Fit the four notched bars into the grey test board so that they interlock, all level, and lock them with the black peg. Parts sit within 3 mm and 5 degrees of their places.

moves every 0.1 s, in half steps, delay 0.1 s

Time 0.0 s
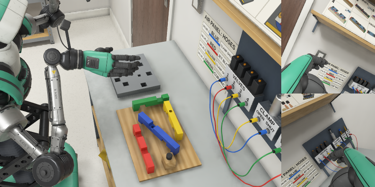C544 R487640444562536570577489437096t515488623i521606624m504606625r487607622l472604602e436690369 L461624524571531436430524433096t515512623i521394624m504394625r487393622l472396602e391685585

hold
B501497495
B503490482
B505480465
B507470449
B509463437
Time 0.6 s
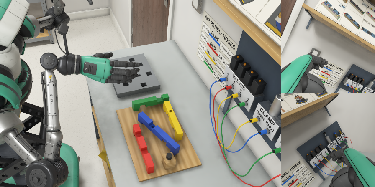C544 R487640431567536565573489432096t515488623i521606624m504606625r487607622l472604602e433690362 L467624513567530432425524438096t515512623i521394624m504394625r487393622l472396602e399685580

B510460430
B510460430
R497498503 B509463436
B507469446
B505478460
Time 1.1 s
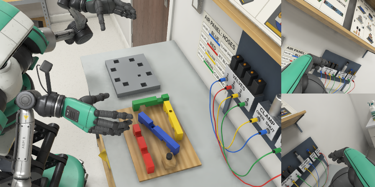C544 R484640382580536549555489417096t515488623i521606624m504606625r487607622l472604602e415690329 L483624466549531419413524457096t515512623i521394624m504394625r487393622l472396602e431685549

B504488478
hold
hold
hold
hold
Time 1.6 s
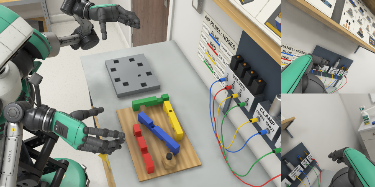C544 R481640372582536544551489414096t515488623i521606624m504606625r487607622l472604602e408690319 L485625456545531416411524461096t515512623i521394624m504394625r487393622l472396602e440685537

L498498495
hold
hold
hold
hold
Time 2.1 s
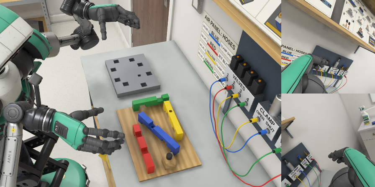C544 R481640371582536544551489414096t515488623i521606624m504606625r487607622l472604602e408690319 L485624456545531416411524461096t515512623i521394624m504394625r487393622l472396602e440685537

hold
L503506493505502493500
L510514485511504487500t500498501i500502501m500503500r500503500l500502501
L520526471522510476500t500496501m500501500
L527534459532514467500t500487503i500506502m500503501r500505500l500503502
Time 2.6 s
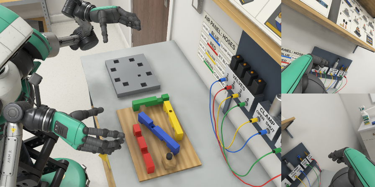C544 R481640371582536544551489414096t515488623i521606624m504606625r487607622l472604602e408690319 L486626454545533417412531465096t515511623i521395625m504395625r487395622l472397603e439686538

L530542450537518461500t500498501i500503501m500504500
L530546445537520459500t500493501i500504501m500502500r500505500l500504502
L529548443540522458500t500483502i500509502m500504500
L523546440540524458500t500498499i500501499r500504500
L519546441539526459500i500501499m500504500r500503500
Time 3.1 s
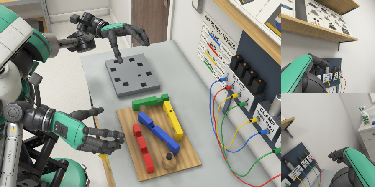C544 R481640371582536544551489414096t515488623i521606624m504606625r487607622l472604602e408690319 L494638441544546422425566496078t515495626i521404627m504400626r488401622l472402605e437691538

L515546439537526461500t500506498m500504500r500505500l500502501
L512548440537528461500t500501499i500503499m500504499l500504502
L511548440538530463500t500496500i500504500m500504500r500505500l501506503
L507548443538532463500i500504500m500505500l501501501
L505548444537532465500t500495500m500502500r500504500l500504501
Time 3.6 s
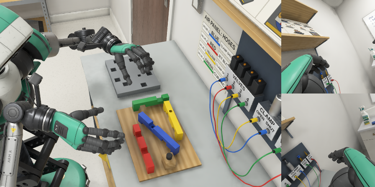C544 R481640371582536544551489414096t515488623i521606624m504606625r487607622l472604602e408690319 L498651426542557430453580537077t515498624i521407625m504406625r488408622l472406608e439688537

L503548448537534465500t500482500i500509501m500505500r500503500l500503501
L502548449538536468500t500496500i500504500r500504500l500503501
L501550453538536468500t500499500i500503500m500505500r500504500l500504501
L499552459538538470500t500502500i500502499m500505500r500505500l500506501
L497552463538540470500i500503500m500505500r500504500
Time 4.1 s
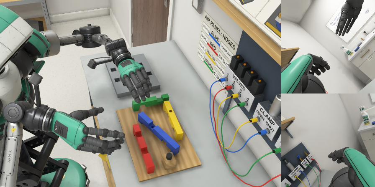C544 R481640371582536544551489414096t515488623i521606624m504606625r487607622l472604602e408690319 L499664414540568439492569572062t515490625i521413626m504412625r488414621l472412609e446681532

L498552467537540471500t500497500i500504500m500505500r500505500l500505500
L499554474537540471500t500497500i500505500m500505500
L498556482536542473500t500497500m500505500r500505500l500504500
L501554487536544473500t500497500i500505500m500505500
L501554492535544475500t500497500i500502500m500501500l500502500
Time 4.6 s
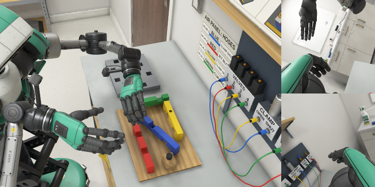C544 R481640371582536544551489414096t515488623i521606624m504606625r487607622l472604602e408690319 L498679407537577448535540585052t515487625i521420625m504420625r488421622l472419609e454682520

L503556497535544477500t501487498i500507499m500503499
L505558504534544479500t500499500i500502500m500501500
L509556510536546480500t500495500i500504500m500503500
L509558514536546480500t499505500i500498500m500500501
L514558520535548481500t500503500
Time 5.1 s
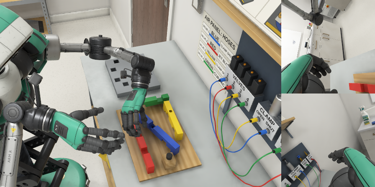C544 R481640371582536544551489414096t515488623i521606624m504606625r487607622l472604602e408690319 L500693408534585459571505570040t515480624i521425625m504424625r488422622l472421609e459680509

L516560525534548483500i500498500m500499500
L516566525531544486500e510484463
L515570523526536489500
L509558514516522493500
L504538506507510498500
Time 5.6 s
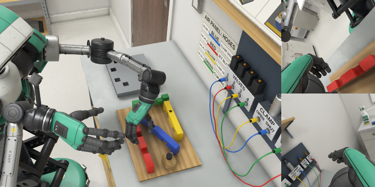C544 R481640371582536544551489414096t515488623i521606624m504606625r487607622l472604602e408690319 L503710415531590470591482538045t515483624i521423625m504423625r488422622l472421609e462677499

L499520502
hold
hold
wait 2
L497506501501502498500
L497516503500502496500
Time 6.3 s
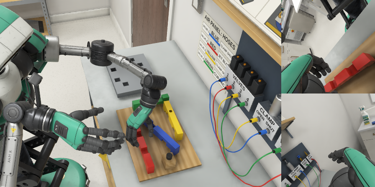C544 R481640371582536544551489414096t515488623i521606624m504606625r487607622l472604602e408690319 L504714415530591471592481535045t515483624i521423625m504423625r488422622l472421609e462678498

L497528503
L499532502
L498530499
L500522500
L498512499
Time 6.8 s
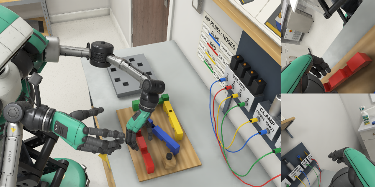C544 R481640371582536544551489414096t515488623i521606624m504606625r487607622l472604602e408690319 L503720416531590470592479534045t515483624i521423625m504423625r488422622l472421609e461681499

hold
hold
hold
L500506500
L500514500t500497500i500502500m500503500r500503500l500502500
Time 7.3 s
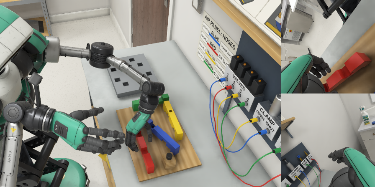C544 R481640371582536544551489414096t515488623i521606624m504606625r487607622l472604602e408690319 L503722415531590470592479534045t515483624i521423625m504423625r488422622l472421609e461682499

L500520500t500495500i500505500m500505500r500505500l500504500
L500518500m500505500r500505500l500504500
Lt499500500i500500501m500501500r500504500l500504500
Lt500494499i500502499m500501499
L500500500t500499500i500502500m500501500
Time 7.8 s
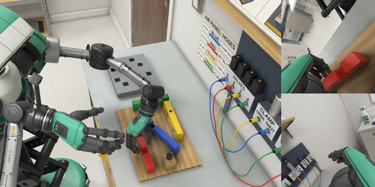C544 R481640371582536544551489414096t515488623i521606624m504606625r487607622l472604602e408690319 L503726415531590470592480534038t515479624i521426626m504427625r488428622l472426609e461684499

Lt500496500i500506500m500505500r500505500l500505500
Lt500497500i500504500
Li500505500m500505500r500505500l500505500
Lt500496500i500505500m500505500r500505500l500505500
Lm500505500r500505500l500506500
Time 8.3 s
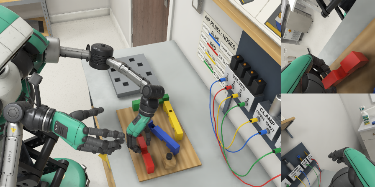C544 R481640371582536544551489414096t515488623i521606624m504606625r487607622l472604602e408690319 L503726415531590470592479534026t515474624i521433625m504433625r488434622l472432609e461684499

Lt500497500i500505500m500505500r500505500l500506500
Lt500496499i500503499m500501499r500504500
Lt501488497i500506498m500502499
Lt502481494i500508497m500503498
Lt502481494i499510497m500505498
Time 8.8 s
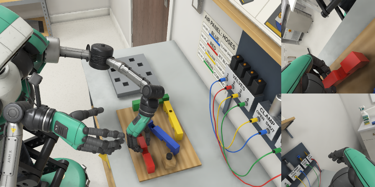C544 R481640371582536544551489414096t515488623i521606624m504606625r487607622l472604602e408690319 L503726415531590470592479534021t515472624i521436625m504436625r488440622l472438609e461684499

Lt502482495i499511497m500507498r500501500l500501500
Li499512496
Lr500501500
hold
L500494500
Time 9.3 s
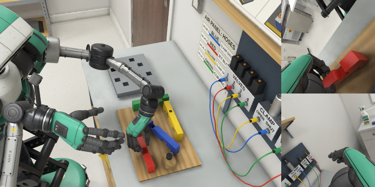C544 R481640371582536544551489414096t515488623i521606624m504606625r487607622l472604602e408690319 L503726415531590470592479534020t515471624i521436625m504436626r488441622l472439609e461684499

L500484500
L500466500
L498450499e506472500
L498438499
L497434501
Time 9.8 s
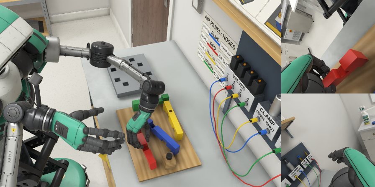C544 R481640371582536544551489414096t515488623i521606624m504606625r487607622l472604602e408690319 L503719415531590470592479534019t516470624i521436625m504436626r488441622l472439609e461681499

L499444502
L500456500
L500476500
hold
hold
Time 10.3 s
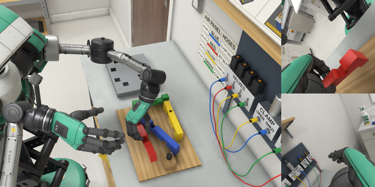C544 R481640371582536544551489414096t515488623i521606624m504606625r487607622l472604602e408690319 L503708416531590470592479534019t516470624i521436625m504436626r488441622l472439609e462676498

Lt500483495i500511497
hold
L499498502
L497496507499496502500
L496496516499488504500
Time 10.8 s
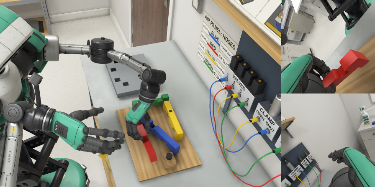C544 R481640371582536544551489414096t515488623i521606624m504606625r487607622l472604602e408690319 L503708416531590470592479535019t515470624i521436625m504436626r488441622l472439609e462676498

L495496530497476507500
L493494545494464510500
L490492558492452514500
L487492566490446513500e465510596
L485492571494442510500e459502600
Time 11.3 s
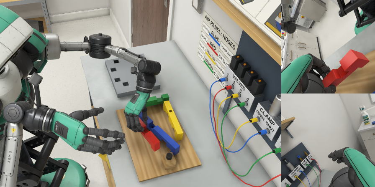C544 R481640371582536544551489414096t515488623i521606624m504606625r487607622l472604602e408690319 L501707426532592476579489560019t515470624i521436625m504436626r488441622l472439609e459678510

L483492573496440505500e452496597
L481494572499440502500e447492591
L481492570497442501500
L483494571497442501500
L485494571499440502500
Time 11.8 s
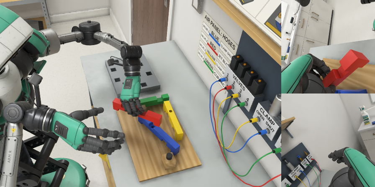C544 R481640371582536544551489414096t515488623i521606624m504606625r487607622l472604602e408690319 L496705444538592491539493592019t515470624i521436625m504436626r488441622l472439609e446677534

L483496571500440500500
L483496571500442500500m501507497
L484496569500442500500
L486496570499440502500
L488498570499440502500
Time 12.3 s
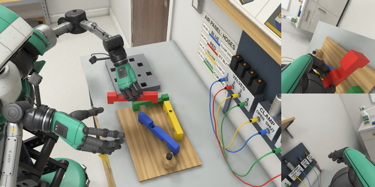C544 R481640371582536544551489414096t515488623i521606624m504606625r487607622l472604602e408690319 L492704463537592511488493599019t515470624i521437625m505436626r488441622l472439609e429672549

L488498570500440500500
L488498570500440500500
L488500570500440500500
L487502572499440502500
L487502572499440502500
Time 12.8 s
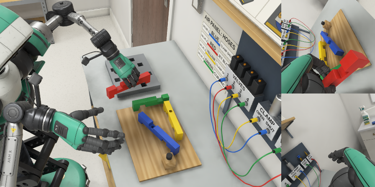C544 R481640371582536544551489414096t515488623i521606624m504606625r487607622l472604602e408690319 L488704481527592528439494579019t515470624i521437625m505436626r488441622l472439609e415666556

L489502573502440501500
L491502572502440501500
L491504572500440500500
L491504574500440500500
L490506575500440500500
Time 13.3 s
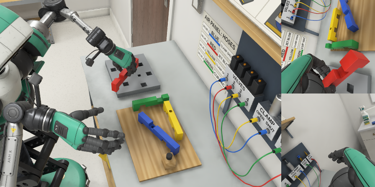C544 R481640371582536544551489414096t515488623i521606624m504606625r487607622l472604602e408690319 L485705500509593537408494538019t515470624i521437625m505436626r488441622l472439609e406661559

L490504575502440501500
L490506575501440503500
L491508574499440502500
L491518572500444500500
L492530564502450501500
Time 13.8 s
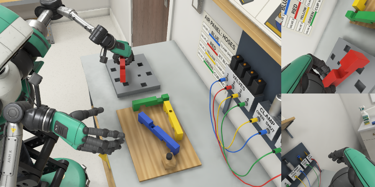C544 R481640371582536544551489414096t515488623i521606624m504606625r487607622l472604602e408690319 L481707519489593536401493486019t515470624i521437625m505436626r488441622l472439609e402659559

L495542541504468501500
L500544517502486501500
L501534503
L500520500
L498510499
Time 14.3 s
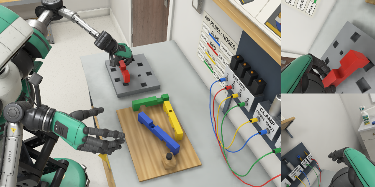C544 R481640371582536544551489414096t515488623i521606624m504606625r487607622l472604602e408690319 L480717526481592534406493467019t515470624i521437625m505436626r488441622l472439609e402659559

hold
Lt502483495m500508497
hold
hold
L496500500501500498500
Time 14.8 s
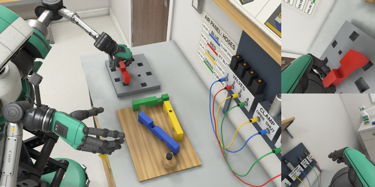C544 R481640371582536544551489414096t515488623i521606624m504606625r487607622l472604602e408690319 L480718526482592534406493468019t516470624i521437625m505436626r488441622l472439609e402659559

L492504503503500497500
L492510503e492504503
L495512502501498498500
L497508501
hold
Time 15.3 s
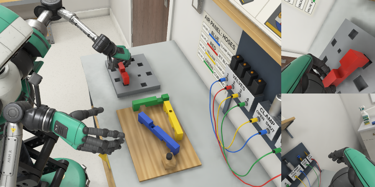C544 R481640371582536544551489414096t515488623i521606624m504606625r487607622l472604602e408690319 L478720527483592535406495467019t516470624i521437625m505436626r488441622l472439609e401660560

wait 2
L498500499500502500500
L498504499499504502500
L500508500
L500510500
L500512500
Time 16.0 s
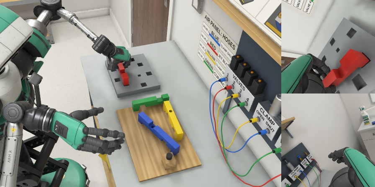C544 R481640371582536544551489414096t515488623i521606624m504606625r487607622l472604602e408690319 L478721527483592535405494468019t516470624i521437625m505436626r488441622l472439609e401660560

L500514500
L500514500
L500510500
hold
L500500500
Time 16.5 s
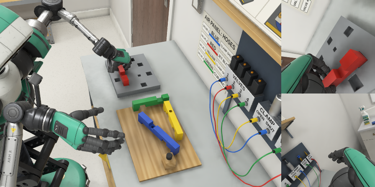C544 R481640371582536544551489414096t515488623i521606624m504606625r487607622l472604602e408690319 L478724527483592535405494468019t516470624i521437625m505436626r488441622l472439609e401660560

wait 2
Lt500491498i500505499m500504498
L498498499t501500500i500501500m500501500
Lt500501500i500499500m500499500r500499500l500499500
Lt500501500i500498500m500498500r500498500l500498500
Lt500502500i500498500m500498500r500497500l500497500
Lt500502500i500497500m500497500r500496500l500496500
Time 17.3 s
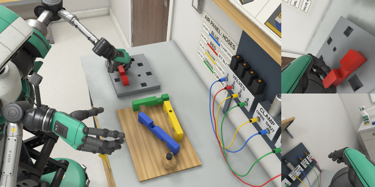C544 R481640371582536544551489414096t515488623i521606624m504606625r487607622l472604602e408690319 L478724527483592535405494468023t516472624i521435626m504434626r488441622l472438609e401660560

Lt500508500i500492500m500492500r500487500l500490500
Lt499509500i500490500m500490500r500489500l501487500
L500494500r500489500l500488500
L500484500r500494500l500493500
L503464499500502500500r500496500
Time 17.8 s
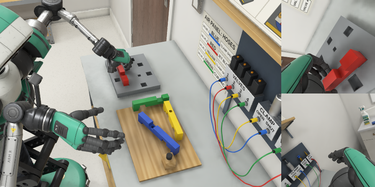C544 R481640371582536544551489414096t515488623i521606624m504606625r487607622l472604602e408690319 L478724527483592535405494468042t515481624i521424626m504424626r488427622l472424610e401660560

L507444494499504497500
L528440477493514491500
L559454452485526479500
L581472435480536473500
L588480427480542469500
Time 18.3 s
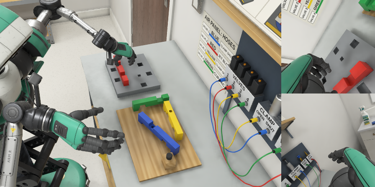C544 R481640371582536544551489414096t515488623i521606624m504606625r487607622l472604602e408690319 L484713522492595532403500478044t515483624i521423626m504423626r488423622l472421610e401659560

L584484421483548467500
L577484418486550469500
L567486416491552473500
L557488415494556476500
L543490418500558483500
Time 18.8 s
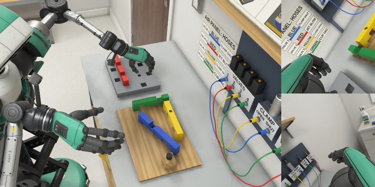C544 R481640371582536544551489414096t515488623i521606624m504606625r487607622l472604602e408690319 L506708502526595515404523516044t515483624i521423626m504423626r488423622l472421610e409663558

L530492424506558490500
L516494431510556495500
L507498438514556501500
L499500448519556505500
L493502457523554507500e537506482
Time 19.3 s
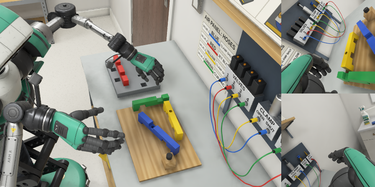C544 R481640371582536544551489414096t515488623i521606624m504606625r487607622l472604602e408690319 L514707484537593505425527561044t515483624i521423626m504423626r488423622l472421610e418668555

L488506465526554506500
L487508472526552506500
L491522479525548503500
L495538485522542500500
L498546493515530499500
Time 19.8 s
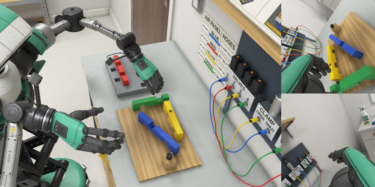C544 R481640371582536544551489414096t515488623i521606624m504606625r487607622l472604602e408690319 L512709475535593508460507591044t515483624i521423626m504423626r488423622l472421610e427671551

L499538497
L500522500503504499500
hold
hold
hold
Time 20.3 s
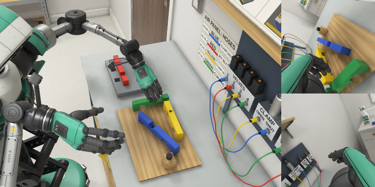C544 R481640371582536544551489414096t515488623i521606624m504606625r487607622l472604602e408690319 L512717474536593510473500596044t515483624i521423626m504423626r488423622l472421610e429673549

L502506501502498501500
L504516501
L503524499
L500528500502500501500
L500526500
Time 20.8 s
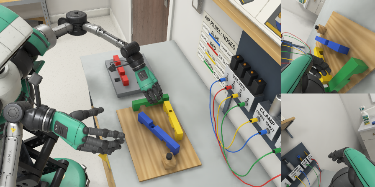C544 R481640371582536544551489414096t515488623i521606624m504606625r487607622l472604602e408690319 L513720474536593511473499596044t515483624i521423626m504423626r488423622l472421610e429674549

L500520500
L500510500
hold
hold
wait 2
L500506500t500495500i500506499m500506499r500505500l500503500
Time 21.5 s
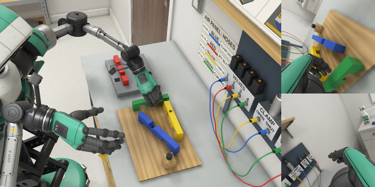C544 R481640371582536544551489414096t515488623i521606624m504606625r487607622l472604602e408690319 L512724474536593512473499596044t515483624i521423626m504423626r488423622l472421610e429675549

L500512500i500504499m500502499r500507500l500506500
L500512500t500498500i500502500m500502500r500502500l501500500
Lt500496500i500504500m500505500r500504500l501504500
Lt500496500m500505500r500505500l500504500
Li500505500m500505500l500503499
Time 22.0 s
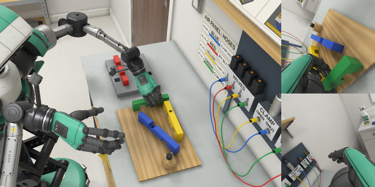C544 R481640371582536544551489414096t515488623i521606624m504606625r487607622l472604602e408690319 L513726474536593512473498596033t515477624i521429625m504429625r488429622l473426610e429675548

Lt500496500i500504500m500505500r500505500l500504500
Lt500496500i500504500m500505500r500505500l500505500
Lt500496500i500504500m500505500r500505500
Lt500496500i500504500m499505500r500505500l500505500
Lt500501500i500504500m499505500r500500499l500506500
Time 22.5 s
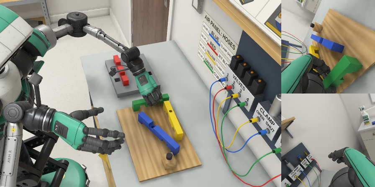C544 R481640371582536544551489414096t515488623i521606624m504606625r487607622l472604602e408690319 L513726474536593512473499596022t515473625i521435625m504436625r488437622l472433609e429675548

Li500505500m500499500l500506500
Lt500491498i500502499m500501499r500501500
Lt501482495i499505498m501503498r500501500
Lt502476493i499508497m500506498
L500498500t502479494i499510497r500503499
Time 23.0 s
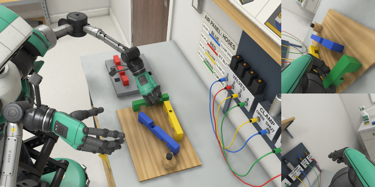C544 R481640371582536544551489414096t515488623i521606624m504606625r487607622l472604602e408690319 L513726474536593512473499596019t515471624i521437625m504437625r487437622l472440609e429675548

L500488500l500501500
L500476500t501481494i500511496m501507497
L498458499i500512496
L498444499
L500436500
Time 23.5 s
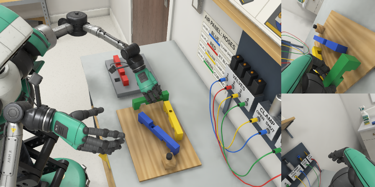C544 R481640371582536544551489414096t515488623i521606624m504606625r487607622l472604602e408690319 L513720474536593512473499596019t516470624i521436625m504437625r487438621l472441609e429674549

L500438500
L500450500
L498464499
hold
L498494499
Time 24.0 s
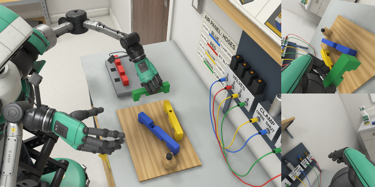C544 R481640371582536544551489414096t515488623i521606624m504606625r487607622l472604602e408690319 L513708474536593512473499596019t516470624i521436625m504437625r487438621l472441609e430672548

hold
L500498500t499481494
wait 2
L496496511
L490492526
L478486551500498500500
L468484576502498501500
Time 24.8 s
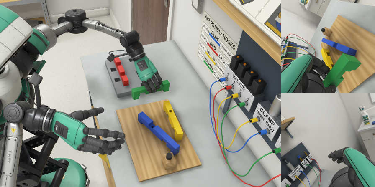C544 R481640371582536544551489414096t515488623i521606624m504606625r487607622l472604602e408690319 L512707476536593512473498596019t516470624i521436625m504437625r487438621l472441609e428671550

L460484598502500501500
L457486612
L454490617500504500500
L452494619e403462524
L452500619
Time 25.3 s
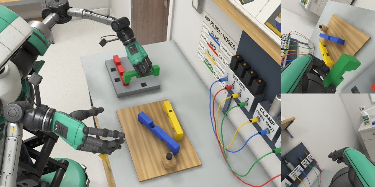C544 R481640371582536544551489414096t515488623i521606624m504606625r487607622l472604602e408690319 L501704500536592512473498596019t516470624i521436625m504437625r487438621l472441609e408662558

L454504619499502502500
L453512621501504503500
L453516615
L462526592499502502500
L473534565499502502500t498481494r501503499
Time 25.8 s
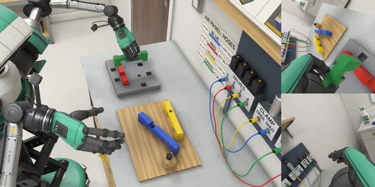C544 R481640371582536544551489414096t515488623i521606624m504606625r487607622l472604602e408690319 L489705529536593511475498597019t516470624i521436625m504437625r487438621l472441609e387655560

L486532535
L495522513
L499510502
hold
hold
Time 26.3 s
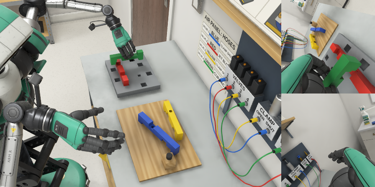C544 R481640371582536544551489414096t515488623i521606624m504606625r487607622l472604602e408690319 L485712538535593510476498597019t515471624i521437625m504437625r488438621l472441609e383655560

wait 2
L499504497501500498500
L500512496
L500526496499500497500
L499534497
L498534499
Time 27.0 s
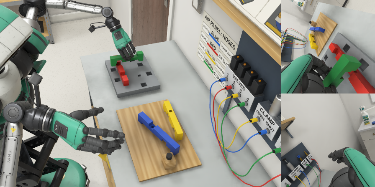C544 R481640371582536544551489414096t515488623i521606624m504606625r487607622l472604602e408690319 L485714537536593510476498597019t515471624i521437625m504437625r488438621l472441609e383655560

L498528499
L500520500
L500516500
L500514500
L500516500
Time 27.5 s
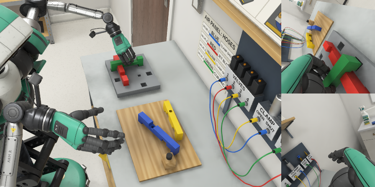C544 R481640371582536544551489414096t515488623i521606624m504606625r487607622l472604602e408690319 L485721537537592510476499597019t515471624i521437625m504437625r488438621l472441609e384656560

L500514500
L500512500
hold
hold
Lt499486496i500508498m500505498r500502499
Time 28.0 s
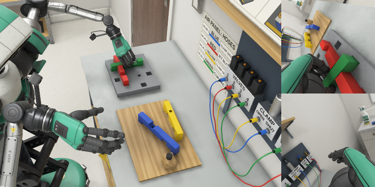C544 R481640371582536544551489414096t515488623i521606624m504606625r487607622l472604602e408690319 L485724537537592510476499597019t515471624i521437625m504437625r488438621l472441609e385656560

L500498500t500495499i500503499m500502499r500501500
Lt500501500i500499500m500499500r500499500l500499500
Lt500501500i500499500m500499500r500499500l500498500
Lt500501500i500498500m500498500r500498500l500497500
Lt500502500i500498500m500498500r500497500l500497500
Lt500505500i500495500m500494500r500493500l500493500
Lt500510500i500489500m500489500r500489500l499485500
L500494500i500491500r500490500l499485500
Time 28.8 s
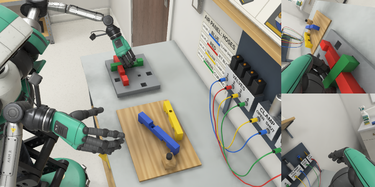C544 R481640371582536544551489414096t515488623i521606624m504606625r487607622l472604602e408690319 L485724537537592510476499597027t515475625i521433625m504433625r488434621l472436609e385656560

L498484499t500505500l501490500
L499464497500502500500r500497500
L501444492
L510438463504510501500
L522446427507522505500
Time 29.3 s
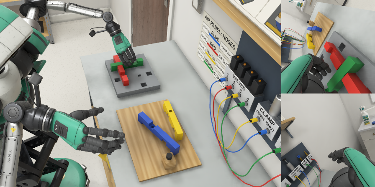C544 R481640371582536544551489414096t515488623i521606624m504606625r487607622l472604602e408690319 L485718537537592510477499597044t515483625i521424625m504424625r488423622l473421610e384655560

L532460396509532505500
L536468385507534503500
L536474381506536500500
L534476380507536498500
L532480379507536498500
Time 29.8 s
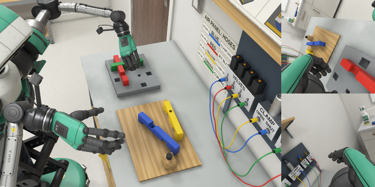C544 R481640371582536544551489414096t515488623i521606624m504606625r487607622l472604602e408690319 L493707513536593506502492600044t515483625i521424625m504424625r488423622l473421610e400660560

L534484380505536498500
L536488381503538497500
L536494381501538496500e606524442
L534498380501538498500e601518434
L534502380500538500500e599516422
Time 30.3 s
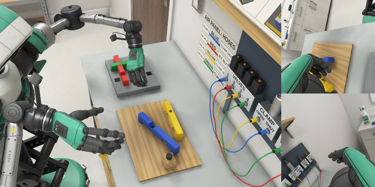C544 R481640371582536544550489414096t515488623i521606624m504606625r487607622l472604602e408690319 L503704483539592498534488593044t515483625i521424625m504424625r488423622l473421610e428669550

L536508381497538501500e592518413
L537512382495538502500
L537514382493540506500
L535516383491540507500
L530528394491536507500
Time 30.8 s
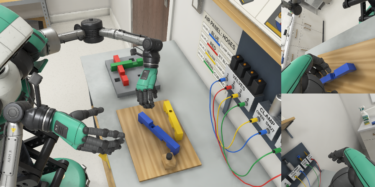C544 R481640371582536544550489414096t515488623i521606624m504606625r487607622l472604602e408690319 L512706452533593483564491577044t515483625i521424625m504424625r488423622l473421610e451673527

L524544415492528505500
L517548446494518504500
L509540478496508500500
L501522496
L499510502
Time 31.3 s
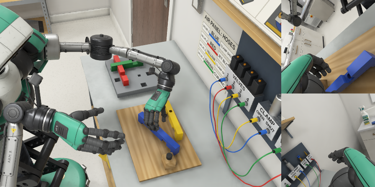C544 R481640371582536544551489414096t515488623i521606624m504606625r487607622l472604602e408690319 L518716433523593471579499561044t515483625i521424625m504424625r488423622l473421610e461677505

hold
hold
hold
L500506500
L500512500e500498500
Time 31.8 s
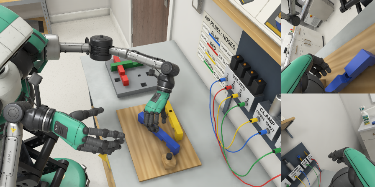C544 R481640371582536544551489414096t515488623i521606624m504606625r487607622l472604602e408690319 L518717433524593471579499561044t515483625i521424625m504424625r488423622l473421610e460678506

L500522500
L502524501
L500526500
L500518500
hold
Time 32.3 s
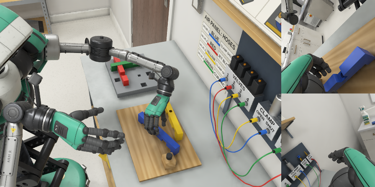C544 R481640371582536544551489414096t515488623i521606624m504606625r487607622l472604602e408690319 L518722434524593471579499561044t515483625i521424625m504424625r488423622l473421610e460679505

hold
hold
hold
L500506500t500496500i500503500m500503500r500503500
L500514500t500494500i500505500m500505500r500505500l500503500
L498512499t500494500i500505500m500505500r500505500
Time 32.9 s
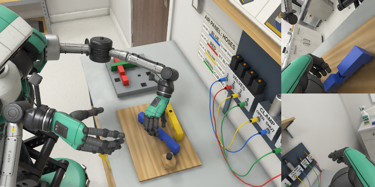C544 R481640371582536544551489414096t515488623i521606624m504606625r487607622l472604602e408690319 L518724434524592471579499561043t515482625i521424625m504424625r488424622l473421610e460679505

Lt500495500i500505500m500505500r500505500
Lt500495500i500505500m500505500r500505500l500503500
Lt500495500i500505500m500505500r500505500
Lt500495500i500505500m500505500r500505500l500503500
L500500500t500495500i500505500m500505500r500505500l500503500
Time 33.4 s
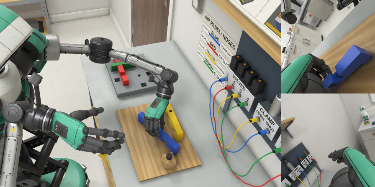C544 R481640371582536544551489414096t515488623i521606624m504606625r487607622l472604602e408690319 L518725433524592471579499561026t515474625i521433625m504433625r488432622l473426610e460680505

Lt500498500i500505500m500505500r500505500l500504500
Lt500495498i500502499m500501499r500505500l500507500
Lt501487496i499505498m500502498l500510500
Lt502479493i499508497m500503498r500502499
Lt501479493i499510497m500505498r500503499
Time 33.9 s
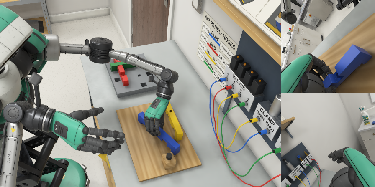C544 R481640371582536544551489414096t515488623i521606624m504606625r487607622l472604602e408690319 L518725433524592471579499561020t516471624i521436625m504436625r487438622l472434610e460680505

hold
Lt501481494i500511497
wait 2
L500498500
L500488500
L500476500
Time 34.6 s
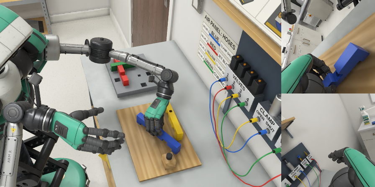C544 R481640371582536544551489414096t515488623i521606624m504606625r487607622l472604602e408690319 L518725433524593471579499561019t516470624i521436625m504436625r487438622l472439610e460680505

L500458500
L497444501t499481494
L497436501
L500436500e506468502
L500448500
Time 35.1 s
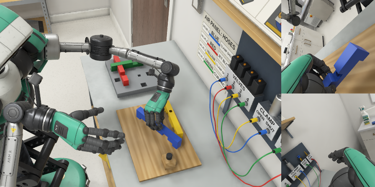C544 R481640371582536544551489414096t515488623i521606624m504606625r487607622l472604602e408690319 L518715434524592471579499561019t516470624i521436625m504436625r487438622l472439610e461677506

L500466500
L500482500
hold
hold
hold
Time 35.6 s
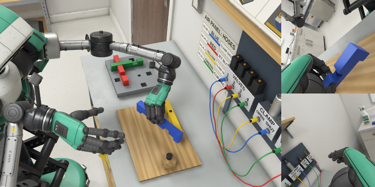C544 R481640371582536544551489414096t515488623i521606624m504606625r487607622l472604602e408690319 L518707433524593471579499561019t516470624i521436625m504436625r487438622l472439610e461672506

L497498507502494501500
L493496517500486500500t499482494r501504498
L492494531500472500500
L489490545497460501500
L488488560497450501500t498482494r500503499
L485488567497444501500
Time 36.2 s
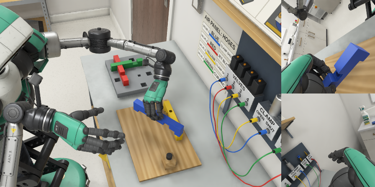C544 R481640371582536544551489414096t515488623i521606624m504606625r487607622l472604602e408690319 L517706439529593476567499574019t516470624i521436625m504436625r488438621l472439610e458674516

L483488571498440499500e440490599
L483490571498438499500e437484591
L483490573500438500500e435482580
L483494571499440502500e438484566
L485492571500440500500e436478561
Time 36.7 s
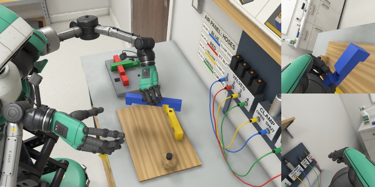C544 R481640371582536544551489414096t515488623i521606624m504606625r487607622l472604602e408690319 L513704457538592492521500598019t515470624i521436625m504436625r487438621l472439610e442672539

L485496571500440500500
L485494571500440500500
L486496570500440500500
L488498570500438500500
L488500570499438502500
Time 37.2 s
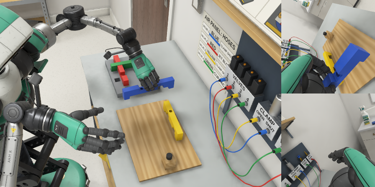C544 R481640371582536544551489414096t515488623i521606624m504606625r487607622l472604602e408690319 L509703476537592512468500595019t515470624i521436625m504436625r487438621l472439610e426667551

L488500570499438502500
L488500570500440500500
L489502573500438500500
L489502573500438500500
L489504573499438502500
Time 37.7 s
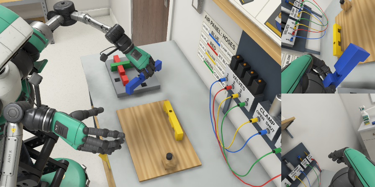C544 R481640371582536544551489414096t515488623i521606624m504606625r487607622l472604602e408690319 L505704494525592529424500565019t515470624i521436625m504436625r487438621l472439610e416665556

L489504573499440502500
L491506574501438503500
L490506575502438501500
L490506575502438501500
L491508574502440501500
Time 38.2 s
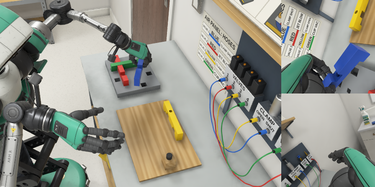C544 R481640371582536544551489414096t515488623i521606624m504606625r487607622l472604602e408690319 L501705513506593537401500517019t515470624i521436625m504436625r487438621l472439610e412664557

L493518562501450503500
L495530547502462501500
L498530527502478501500
L498520510502490501500
L499508502
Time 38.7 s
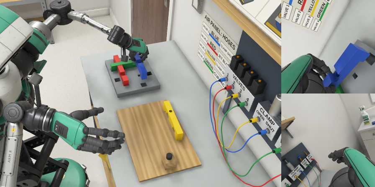C544 R481640371582536544551489414096t515488623i521606624m504606625r487607622l472604602e408690319 L499710528491592537402500478019t515470624i521436625m504436625r487438621l472439610e412665557

hold
L500500500
hold
hold
L500506500
L500516500
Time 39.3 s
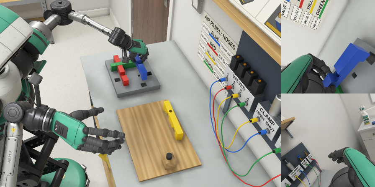C544 R481640371582536544551489414096t515488623i521606624m504606625r487607622l472604602e408690319 L499712528490592538403499477019t515470624i521436625m504436625r487438621l472439610e412665557

L498528499
L498534499
L500534500
L500528500501500498500
L500520500
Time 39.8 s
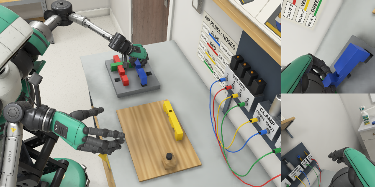C544 R481640371582536544551489414096t515488623i521606624m504606625r487607622l472604602e408690319 L499719528490592538403499477019t515470624i521436625m504436625r487438621l472439610e412666557

L500514500
L500512500
L498514499
L500514500
L500510500
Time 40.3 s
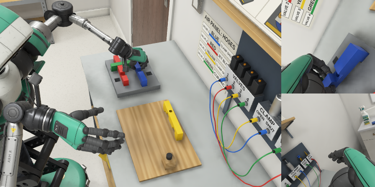C544 R481640371582536544551489414096t515488623i521606624m504606625r487607622l472604602e408690319 L499723528491592538403500477019t515470624i521436625m504436625r487438621l472439610e413666557

L500504500
Li500511496m500504499
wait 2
Lt499491498i500506499m500502500r500502499
Lt500501500i499500500m500500499r500501500
Li500499500m500499500r500499500l500499500
Lt500501500i500498500m500498500r500498500l500498500
Lt500501500i500498500m500498500r500497500l500497500
Lt500502500i500497500m500497500r500497500l500496500
Lt500508500i500493500m500493500r500491500l500489500
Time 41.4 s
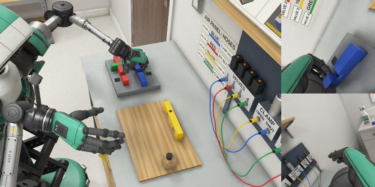C544 R481640371582536544551489414096t515488623i521606624m504606625r487607622l472604602e408690319 L499724528491592538403500477024t515472624i521434625m504434625r487436621l472437610e413667557

Lt500507500l500488500
L500494500
L500484500
L501468498
L500448494497500497500
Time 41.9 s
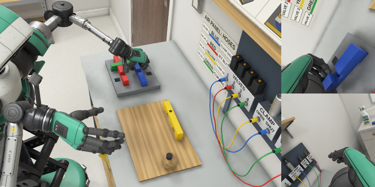C544 R481640371582536544551489414096t515488623i521606624m504606625r487607622l472604602e408690319 L499723528491592538403500477038t515480624i521427626m504427625r487427621l472424610e413666557

L506438479492502488500
L516444453480506473500
L526458427473508459500
L530468411469508454500
L534474402467508457500t500502500i500498500m500498500r501498500l500499500
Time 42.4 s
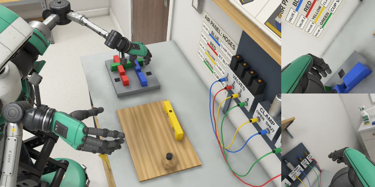C544 R481640371582536544551489414096t515488623i521606624m504606625r487607622l472604602e408690319 L503711519508596528403514479038t515480624i521427626m504427625r487427621l472424610e411665558

L539478395468508462500
L542482392472506468500t500503500i500497500m500496500r500496500l500497500e556520477
L545488389478504479500e576522465
L548488388484504487500
L547498385490502498500
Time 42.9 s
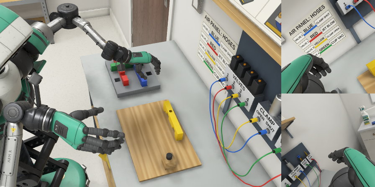C544 R481640371582536544551489414096t515488623i521606624m504606625r487607622l472604602e408690319 L515705492539592503410538478044t515482624i521424626m504423625r487423621l472421610e422669553

L547502383495502507500
L548506381501500513500
L549508384504500517500e596512391
L549514384507500520500e588502380
L546522393507500520500
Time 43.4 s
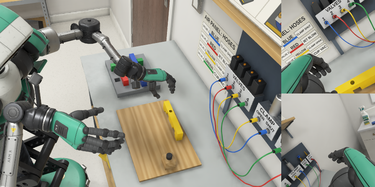C544 R481640371582536544550489414096t515488623i521606624m504606625r487607622l472604602e408690319 L528707463532595500408531477045t515483624i521423626m504423625r487422621l472421610e447675532

L537538411509500516500
L525546441506498511500
L511542472
L504528495
hold
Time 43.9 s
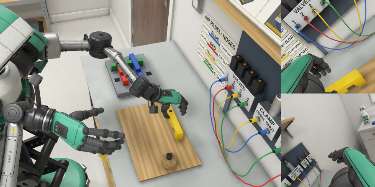C544 R481640371582536544550489414096t515488623i521606624m504606625r487607622l472604602e408690319 L536715444520598505405520478045t515483624i521423626m504423625r487422621l472421610e459677510

hold
hold
hold
L499506504
L500512506501502503500
L500520506
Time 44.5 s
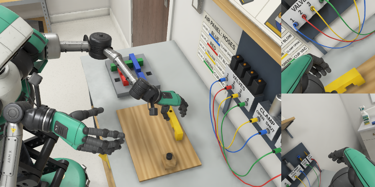C544 R481640371582536544551489414096t515488623i521606624m504606625r487607622l472604602e408690319 L536717444520598505405521478045t515483624i521423626m504423625r487422621l472421610e459678511

L501522503
L500522500
L500516500
L500508500
hold
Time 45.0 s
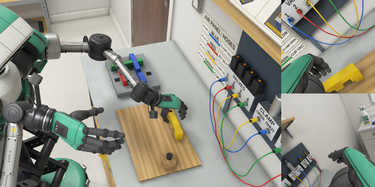C544 R481640371582536544551489414096t515488623i521606624m504606625r487607622l472604602e408690319 L536722445519598506404520479045t515483624i521423626m504423625r487422621l472421610e458680511

hold
L498510499t500496500i500503500m500503500r500503500l500501499
L498518499t500494500i500505500m500505500r500505500l500503499
L500516500i500506500m500505500r500505500l500504500
L500506500t500496500i500506500m500505500r500505500l500506500
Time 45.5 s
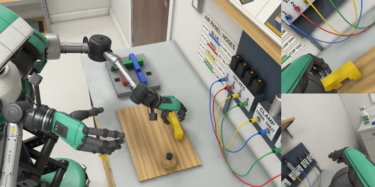C544 R481640371582536544551489414096t515488623i521606624m504606625r487607622l472604602e408690319 L536725445519598505404520479037t515479624i521427626m504426625r487426621l472423609e458681511

Lt500496500i500506500m500505500r500505500l500506500
Li500506500m500505500r500505500l500505500
Lt500496500i500506500m500505500r500505500l500505500
Lt500496500i500506500m500505500r500505500l500505500
Lt500496500i500506500m500505500r500505500l500505500
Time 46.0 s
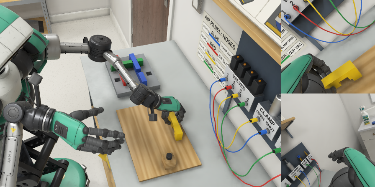C544 R481640371582536544551489414096t515488623i521606624m504606625r487607622l472604602e408690319 L536725445519598505404520479024t515474624i521436626m504434625r487434621l472431609e458682511

Lt500501500i500501500m500505500r500505500l500505500
Lt500498500i500503499m500501500r501500500l500506500
Lt501489498i500506498m500501499r500501500l500506500
Lt502481495i499510497m500502498r500501500
L500498500t502477493i499512496m500504498r500503499
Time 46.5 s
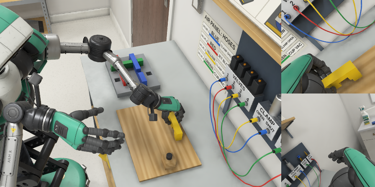C544 R481640371582536544551489414096t515488623i521606624m504606625r487607622l472604602e408690319 L536725445519598505404520479021t515473625i521438626m504437625r488436622l472440609e458682511

L500490500t502479493m501505498r500504499e502488501
L500478500t501479493i499514496m501506498l501502500
L500458500
L500442500
L500434500
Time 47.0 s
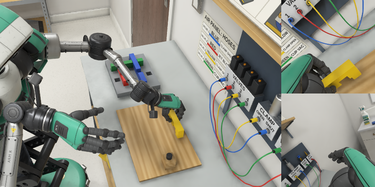C544 R481640371582536544551489414096t515488623i521606624m504606625r487607622l472604602e408690319 L536720445519598505404520479019t516472624i520438626m504438625r487438622l472442609e458679511

L497436501
L498450499
L500464500
L500482500
Lm500505498r501503499l499499500
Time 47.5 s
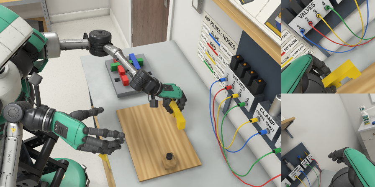C544 R481640371582536544551489414096t515488623i521606624m504606625r487607622l472604602e408690319 L536708445519598505404520479019t516472624i520438626m504438625r487438622l473442609e459675511

hold
hold
L494496510500506500500
L485494522502512501500
L472490545503526503500e473490569
L458486563502538505500e456486597
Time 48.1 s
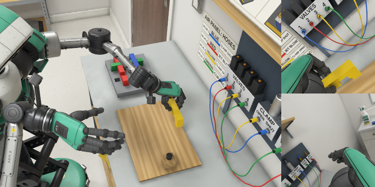C544 R481640371582536544551489414096t515488623i521606624m504606625r487607622l472604602e408690319 L534707448519598505403520485019t516472624i520438626m504438625r488438622l472442609e458674514

L448484583500548504500e431486621
L440486593499554502500t499479493i500514495l501501500e410486626
L438488598499558502500
L438490598499560502500
L438494598499560502500
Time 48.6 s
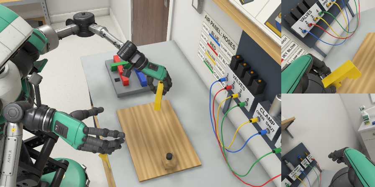C544 R481640371582536544551489414096t515488623i521606624m504606625r487607622l472604602e408690319 L520704468517598498406517528019t515472624i521438626m504438625r488438622l472442609e440671541

L440494599500560500500
L441498602500560500500
L442500604500560500500i500512496m500504499l500501500
L442504604499560502500
L443508602499560502500
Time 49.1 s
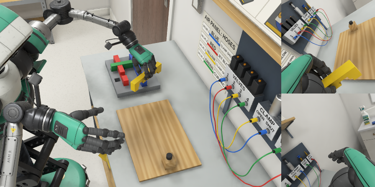C544 R481640371582536544551489414096t515488623i521606624m504606625r487607622l472604602e407690319 L504704493514599490432517571019t515472624i521438626m504438625r488438622l472442609e412664557

L445510603499560502500
L448512600499558502500
L457520582497548501500
L469530559497534501500
L483530532499518502500
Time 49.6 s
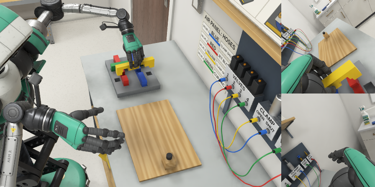C544 R481640371582536544551489414096t515488623i521606624m504606625r487607622l472604602e408690319 L491708515508598484471518594019t515472624i522438626m504438625r488438622l472442610e401661560

L493520512501508503500
L499510504
hold
L500500500
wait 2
L499504497503498499500
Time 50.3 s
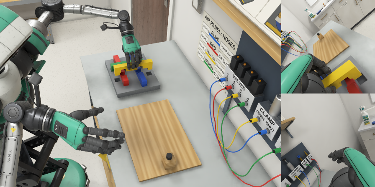C544 R481640371582536544551489414096t515488623i521606624m504606625r487607622l472604602e408690319 L489712518506598483476517595019t515472624i522438626m504438625r488438622l472442610e402661559

L500512496505496498500
L500524496505496498500
L501532498
L500532500
L500528500t501479494l499501500
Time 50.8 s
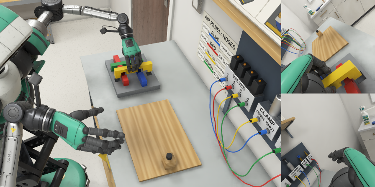C544 R481640371582536544551489414096t515488623i521606624m504606625r487607622l472604602e408690319 L489716517507599486474515595019t515472624i522438626m504438625r488438622l472442610e402661560

L500522500
L500516500
L499512502
L500514500
L500516500t501478493m500503499l501500500
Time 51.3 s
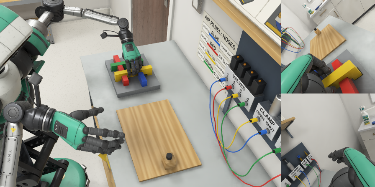C544 R481640371582536544551489414096t515488623i521606624m504606625r487607622l472604602e408690319 L489722518507599486474515595019t515472625i522439626m504438625r488438622l471443610e402661559

L500512500
L498506499
hold
hold
hold
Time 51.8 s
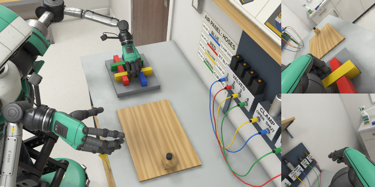C544 R481640371582536544551489414096t515488623i521606624m504606625r487607622l472604602e408690319 L489724517507599486474515595020t515473625i522438626m504438625r488438622l472442610e403662559

Lt500489497i499506498m500502499r500502499
L500500500t499500500i500501500m500501500r500501500
Lt500501500i500499500m500499500r500499500l500499500
Lt500501500i500498500m500498500r500498500l500498500
L500500500t500501500i500498500m500497500r500497500l500497500
Lt500502500i500497500m500497500r500497500l500497500
Lt500507500i500491500m500492500r500491500l500487500
Lt500508500i500490500m500491500r500490500l501482499
L500494500t500504500l501487500
L500484500l501493499
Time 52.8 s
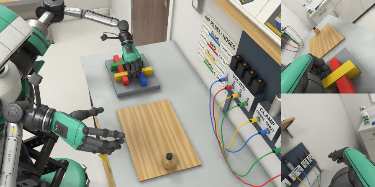C544 R481640371582536544551489414096t515488623i521606624m504606625r487607622l472604602e408690319 L489724517507599486474515595036t515480625i522429626m504429626r488428622l472429610e403662559

L499464497i499499499l500499500
L501444492501500498500e492502503
L507436466505502491500
L517444427510508480500
L526458394513510473500
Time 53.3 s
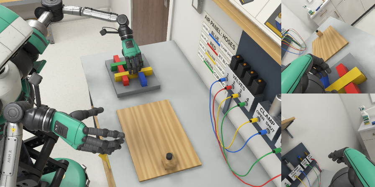C544 R481640371582536544551489414096t515488623i521606624m504606625r487607622l472604602e408690319 L490714515509599488475514596040t515481625i521426625m504426626r488425622l472423609e401662560

L529466380512512470500
L530470379509512471500
L530474379506514474500
L531476377504514480500
L533478377500514483500
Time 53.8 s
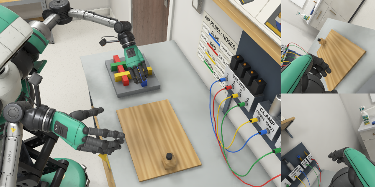C544 R481640371582536544551489414096t515488623i521606624m504606625r487607622l472604602e408690319 L499706487531595495487509599040t515481625i521425625m504426626r488425622l472423609e413665557

L533482377498514489500e589516453
L534486378495516492500
L534490378496516494500
L534494378494516498500
L534496378496516500500
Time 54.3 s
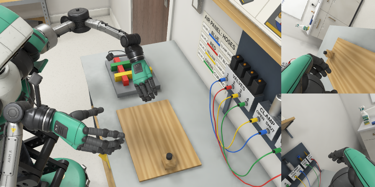C544 R481640371582536544550489414096t515488623i521606624m504606625r487607622l472604602e408690319 L508702456539592490501510599040t515481625i521425625m504426626r488425622l472423609e436669545

L536500379495516502500e577508407
L536506379499516504500e570504398
L536508379500516504500e563502387
L535512376503514503500e556502378
L535514376506514502500e544498369
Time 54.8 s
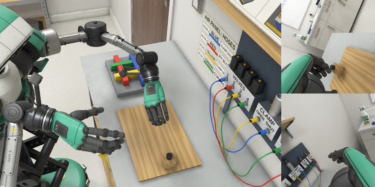C544 R481640371582536544550489414096t515488623i521606624m504606625r487607622l472604602e408690319 L518702425534592483515513598040t515481625i521425625m504426626r488425622l472423609e456672520

L533524388506512502500e533498371
L527538408506510500500
L517546440504506500500
L509540471503504499500
L504528495
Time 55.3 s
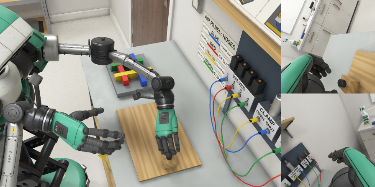C544 R481640371582536544550489414096t515488623i521606624m504606625r487607622l472604602e408690319 L525709400530594484525508597040t515481625i521425625m504426626r488425622l472423609e464672491

hold
hold
hold
L503506499
L503516499
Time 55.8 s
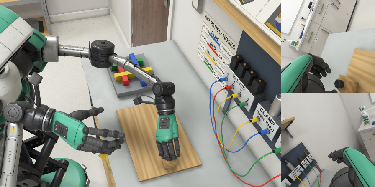C544 R481640371582536544551489414096t515488623i521606624m504606625r487607622l472604602e408690319 L526712399531594484525508596040t515481625i521425625m504426626r488425622l472423609e464674490

L501524498
L500528500t500496499i500502500m500503499r500503500l500503500
L500526500i500501500m500501499r500504500
L500520500t501490498i500504499m500503499
L498510499t500501500i500500501m500499500l500501500
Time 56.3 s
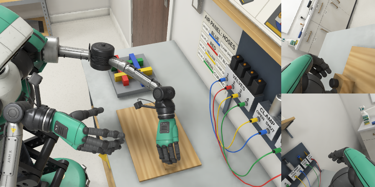C544 R481640371582536544551489414096t515488623i521606624m504606625r487607622l472604602e408690319 L527718399530594484525508596036t515478624i521427625m504428625r488427622l472426609e463676489

Lt500495499i500503500m500501500
Lt499503501i500500501m500501501
Lt500497500i500502499m500501500
Lt501491499i500506499m500503500
Lt500497500i500505500m500505500r500506500l500505500
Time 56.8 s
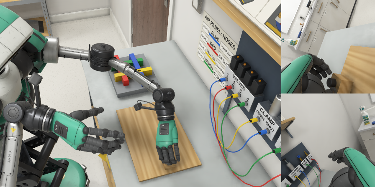C544 R481640371582536544551489414096t515488623i521606624m504606625r487607622l472604602e408690319 L526719399531594484525508596030t515474624i521429625m504429625r488429622l472426609e463677489

Lt500503501
Li500503501m500504501r500506500l500505500
Li500505500m500505500r500506500l500505500
Li500506500m500505500r500506500l500505500
Li500506500m500506500r500506500l500505500
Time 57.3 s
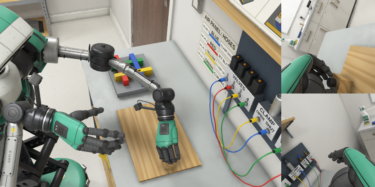C544 R481640371582536544551489414096t515488623i521606624m504606625r487607622l472604602e408690319 L526719399531594484525508596024t515475625i521437626m504436625r488437622l472434609e463677489

Li500506500m500505500r500506500l500506500
L500500500i500506500m500506500r500506500l501506500
Li500502500m500506500r500506500l501506500
Lm500506500r500505499l500506500
Lt500496499i500504499m500501499r500504499l500506500
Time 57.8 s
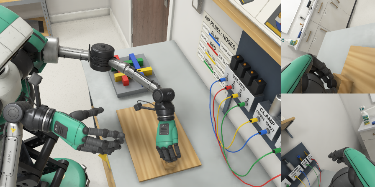C544 R481640371582536544551489414096t515488623i521606624m504606625r487607622l472604602e408690319 L526719399531594484525508596018t515476625i521442626m504444626r488447622l473443609e463677489

Lt500488498i500508498m500501499r500503500l500505500
Lt501482496i499510497m501503498
Li499510496m501505498
L500494500t502483496i499512496m501507497r500502500l500502500
L500484500i499513496m500507497
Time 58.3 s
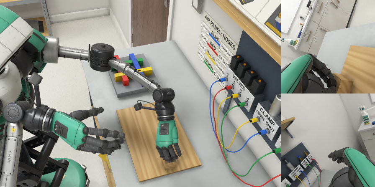C544 R481640371582536544551489414096t515488623i521606624m504606625r487607622l472604602e408690319 L526719399531594484525508596015t515473625i521443626m504444626r488450622l472449609e463677489

L500466500
L500450500t501482495i499513495
L500438500e504466501
L500436500t501481495
L499444502i499513495
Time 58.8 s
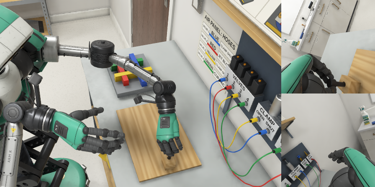C544 R481640371582536544551489414096t515488623i521606624m504606625r487607622l472604602e408690319 L526709399531594484525508596014t515474625i521444626m504445626r488452622l472450609e464673489

L498458499t502480494
L498474499
hold
Lt502479494i499514495
hold
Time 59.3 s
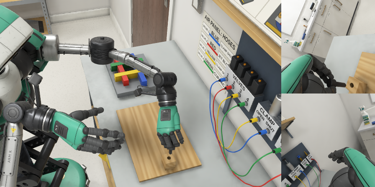C544 R481640371582536544551489414096t515488623i521606624m504606625r487607622l472604602e408690319 L526701399531594484525508596014t515473625i521444626m504445626r488452622l472450609e464668489

Lt503479494m501507497
L499498502t503478494i499515494
L498496510499498502500
L495490524501494503500t502478493
L491482550502490505500
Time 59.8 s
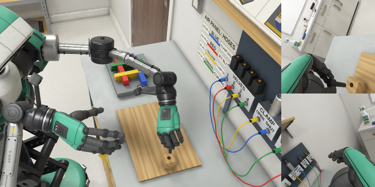C544 R481640371582536544551489414096t515488623i521606624m504606625r487607622l472604602e408690319 L526701400530594485524508597014t515473625i521444626m504445626r488452622l472450609e464668489

L487474572503486508500
L483472594502484507500e485488595
L480476606502482505500e477488605
L479484614501480503500e468492610
L479490616501478503500e459498606
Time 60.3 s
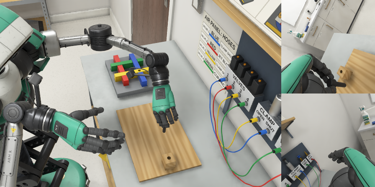C544 R481640371582536544551489414096t515488623i521606624m504606625r487607622l472604602e408690319 L522696421528596490510507599014t515473625i521443627m504445626r488452622l472450609e461666508

L479492616501478503500e452498602
L479492616501478503500e447496593
L479498616501478503500e440498588
L479498616502478501500
L478500618502480501500
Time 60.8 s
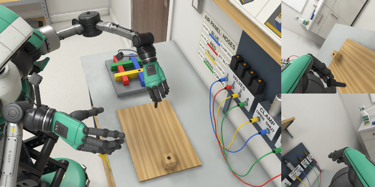C544 R481640371582536544551489414096t515488623i521606624m504606625r487607622l472604602e408690319 L516694450529596496491507599014t515473625i521443627m504445626r488452622l472450609e448666533

L478500618499480502500
L479500616499478502500
L479504616501478503500
L479504616502478501500
L479506616500480500500
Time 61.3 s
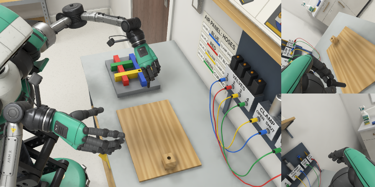C544 R481640371582536544551489414096t515488623i521606624m504606625r487607622l472604602e408690319 L509695480528596501473507596014t515473625i521444627m504445626r488452622l472450609e428665550

L479506616500480500500
L479508616499478502500t503478494m500508496
L479508614501478503500
L481512611502480501500
L483520588500484500500e444496512
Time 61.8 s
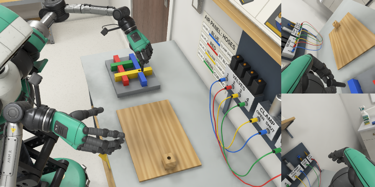C544 R481640371582536544551489414096t515488623i521606624m504606625r487607622l472604602e408690319 L503697509527596506455507589014t515473625i521444626m503445626r488452622l472450609e407662559

L489530562500488500500
L494528532
L499520513
L499510502
hold
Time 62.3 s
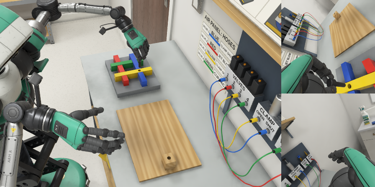C544 R481640371582536544551489414096t515488623i521606624m504606625r487607622l472604602e408690319 L501702520527596508449507586013t516473625i521444626m503445626r488452622l472450609e398661560

Lt502484496i499513495m501506497
L500498500
hold
hold
L501502498502498505500
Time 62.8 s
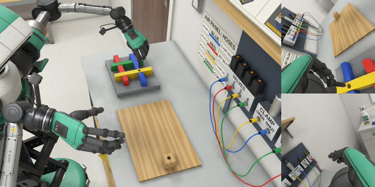C544 R481640371582536544551489414096t515488623i521606624m504606625r487607622l472604602e408690319 L501703520527596508449507586014t516474625i522444626m504445626r488452622l472450609e398661560

L503506499503498508500
L503518499504500506500
L501524498
L498524499
L500516500
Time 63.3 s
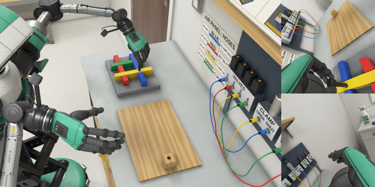C544 R481640371582536544551489414096t515488623i521606624m504606625r487607622l472604602e408690319 L501706520523597510449503586014t516474625i522444626m504445626r488452622l472450609e400662560

L500512500
L500510500
hold
hold
hold
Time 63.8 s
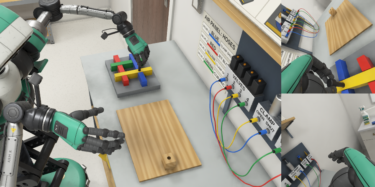C544 R481640371582536544551489414096t515488623i521606624m504606625r487607622l472604602e408690319 L501709520524597511449503586014t516474625i522444626m504445626r488452622l472450609e400662560

hold
L500508500
L500518500
L500528500
L500532500
L500532500
L500526500
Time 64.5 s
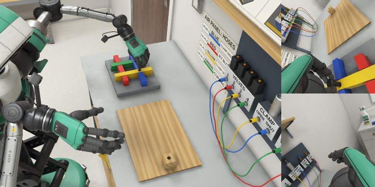C544 R481640371582536544551489414096t515488623i521606624m504606625r487607622l472604602e408690319 L501714520523597510449503586014t516474625i522444626m504445626r488452622l472450609e400662560

L498518499
L500510500
L500504500
Lt501483496m501505498
hold
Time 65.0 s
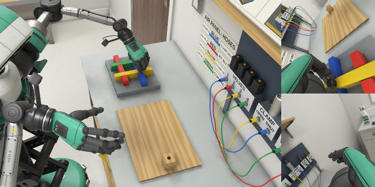C544 R481640371582536544551489414096t515488623i521606624m504606625r487607622l472604602e408690319 L501718520524597510449503586014t516474625i522444626m504445626r488452622l472450609e400662560

hold
L500498500t500491498i499506498m500503499
Lt501500500i500499500m499500500
Lt500501500m500499500r500499500l500499500
Lt500501500i500499500m500498500r500498500l500498500
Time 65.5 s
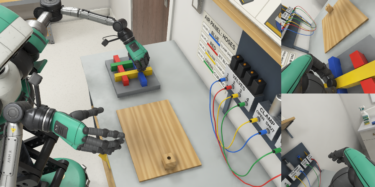C544 R481640371582536544551489414096t515488623i521606624m504606625r487607622l472604602e408690319 L501718520523597511449503586015t515475625i522443626m504445626r488452622l472450609e400662560

Lt500502500i500498500m500498500r500497500l500497500
Lt500502500i500497500m500497500r500496500l500496500
Lt500505499i500489499m500489499r500490500l500489500
Lt500508499i499485499m500487499r500479500l500479500
L500494500t500505499m500487499r500482500
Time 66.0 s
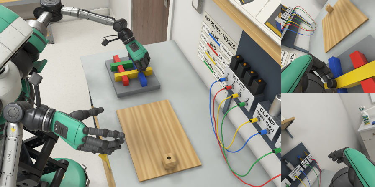C544 R481640371582536544551489414096t515488623i521606624m504606625r487607622l472604602e408690319 L501718520524597510449503586024t515478625i522438626m504440626r488446622l472444609e400662560

L498484499t500501500i499494500r500490500
L498468499t500497500r500494500l500495500
L498452499
L490436498501500498500
L476426495500500494500
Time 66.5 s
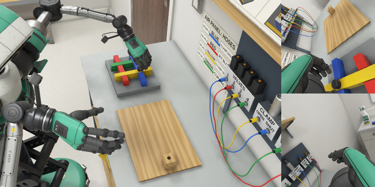C544 R481640371582536544551489414096t515488623i521606624m504606625r487607622l472604602e408690319 L501712520524597511449503586039t516481624i521426626m504427625r488427622l472425610e400662560

L463418490501500487500
L453416488501500486500e443494504
L449418487502502484500e439500502
L449422487502502484500
L459436489501500487500
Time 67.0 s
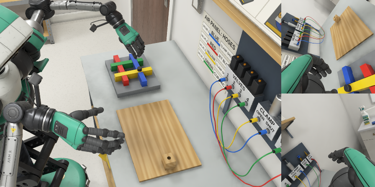C544 R481640371582536544551489414096t515488623i521606624m504606625r487607622l472604602e408690319 L492692517534593512449507586039t516480624i521427626m504427625r488426622l472425610e388660560

L471454493499500491500
L484476496
hold
L500498500
hold
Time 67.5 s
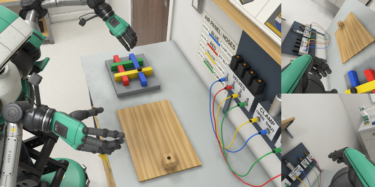C544 R481640371582536544551489414096t515488623i521606624m504606625r487607622l472604602e408690319 L486682515540591512450511586039t516480624i521427626m504427625r488426622l472425610e381660560

hold
hold
hold
hold
hold
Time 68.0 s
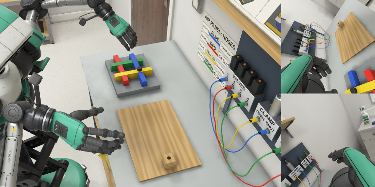C544 R481640371582536544551489414096t515488623i521606624m504606625r487607622l472604602e408690319 L486682516540591512450511586039t516480624i521427626m504427625r488426622l472425610e381660560

hold
hold
hold
hold
hold
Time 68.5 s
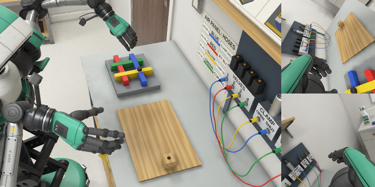C544 R481640371582536544551489414096t515488623i521606624m504606625r487607622l472604602e408690319 L486682516540591512450511586039t516480624i521427626m504427625r488426622l472425610e381660560

done
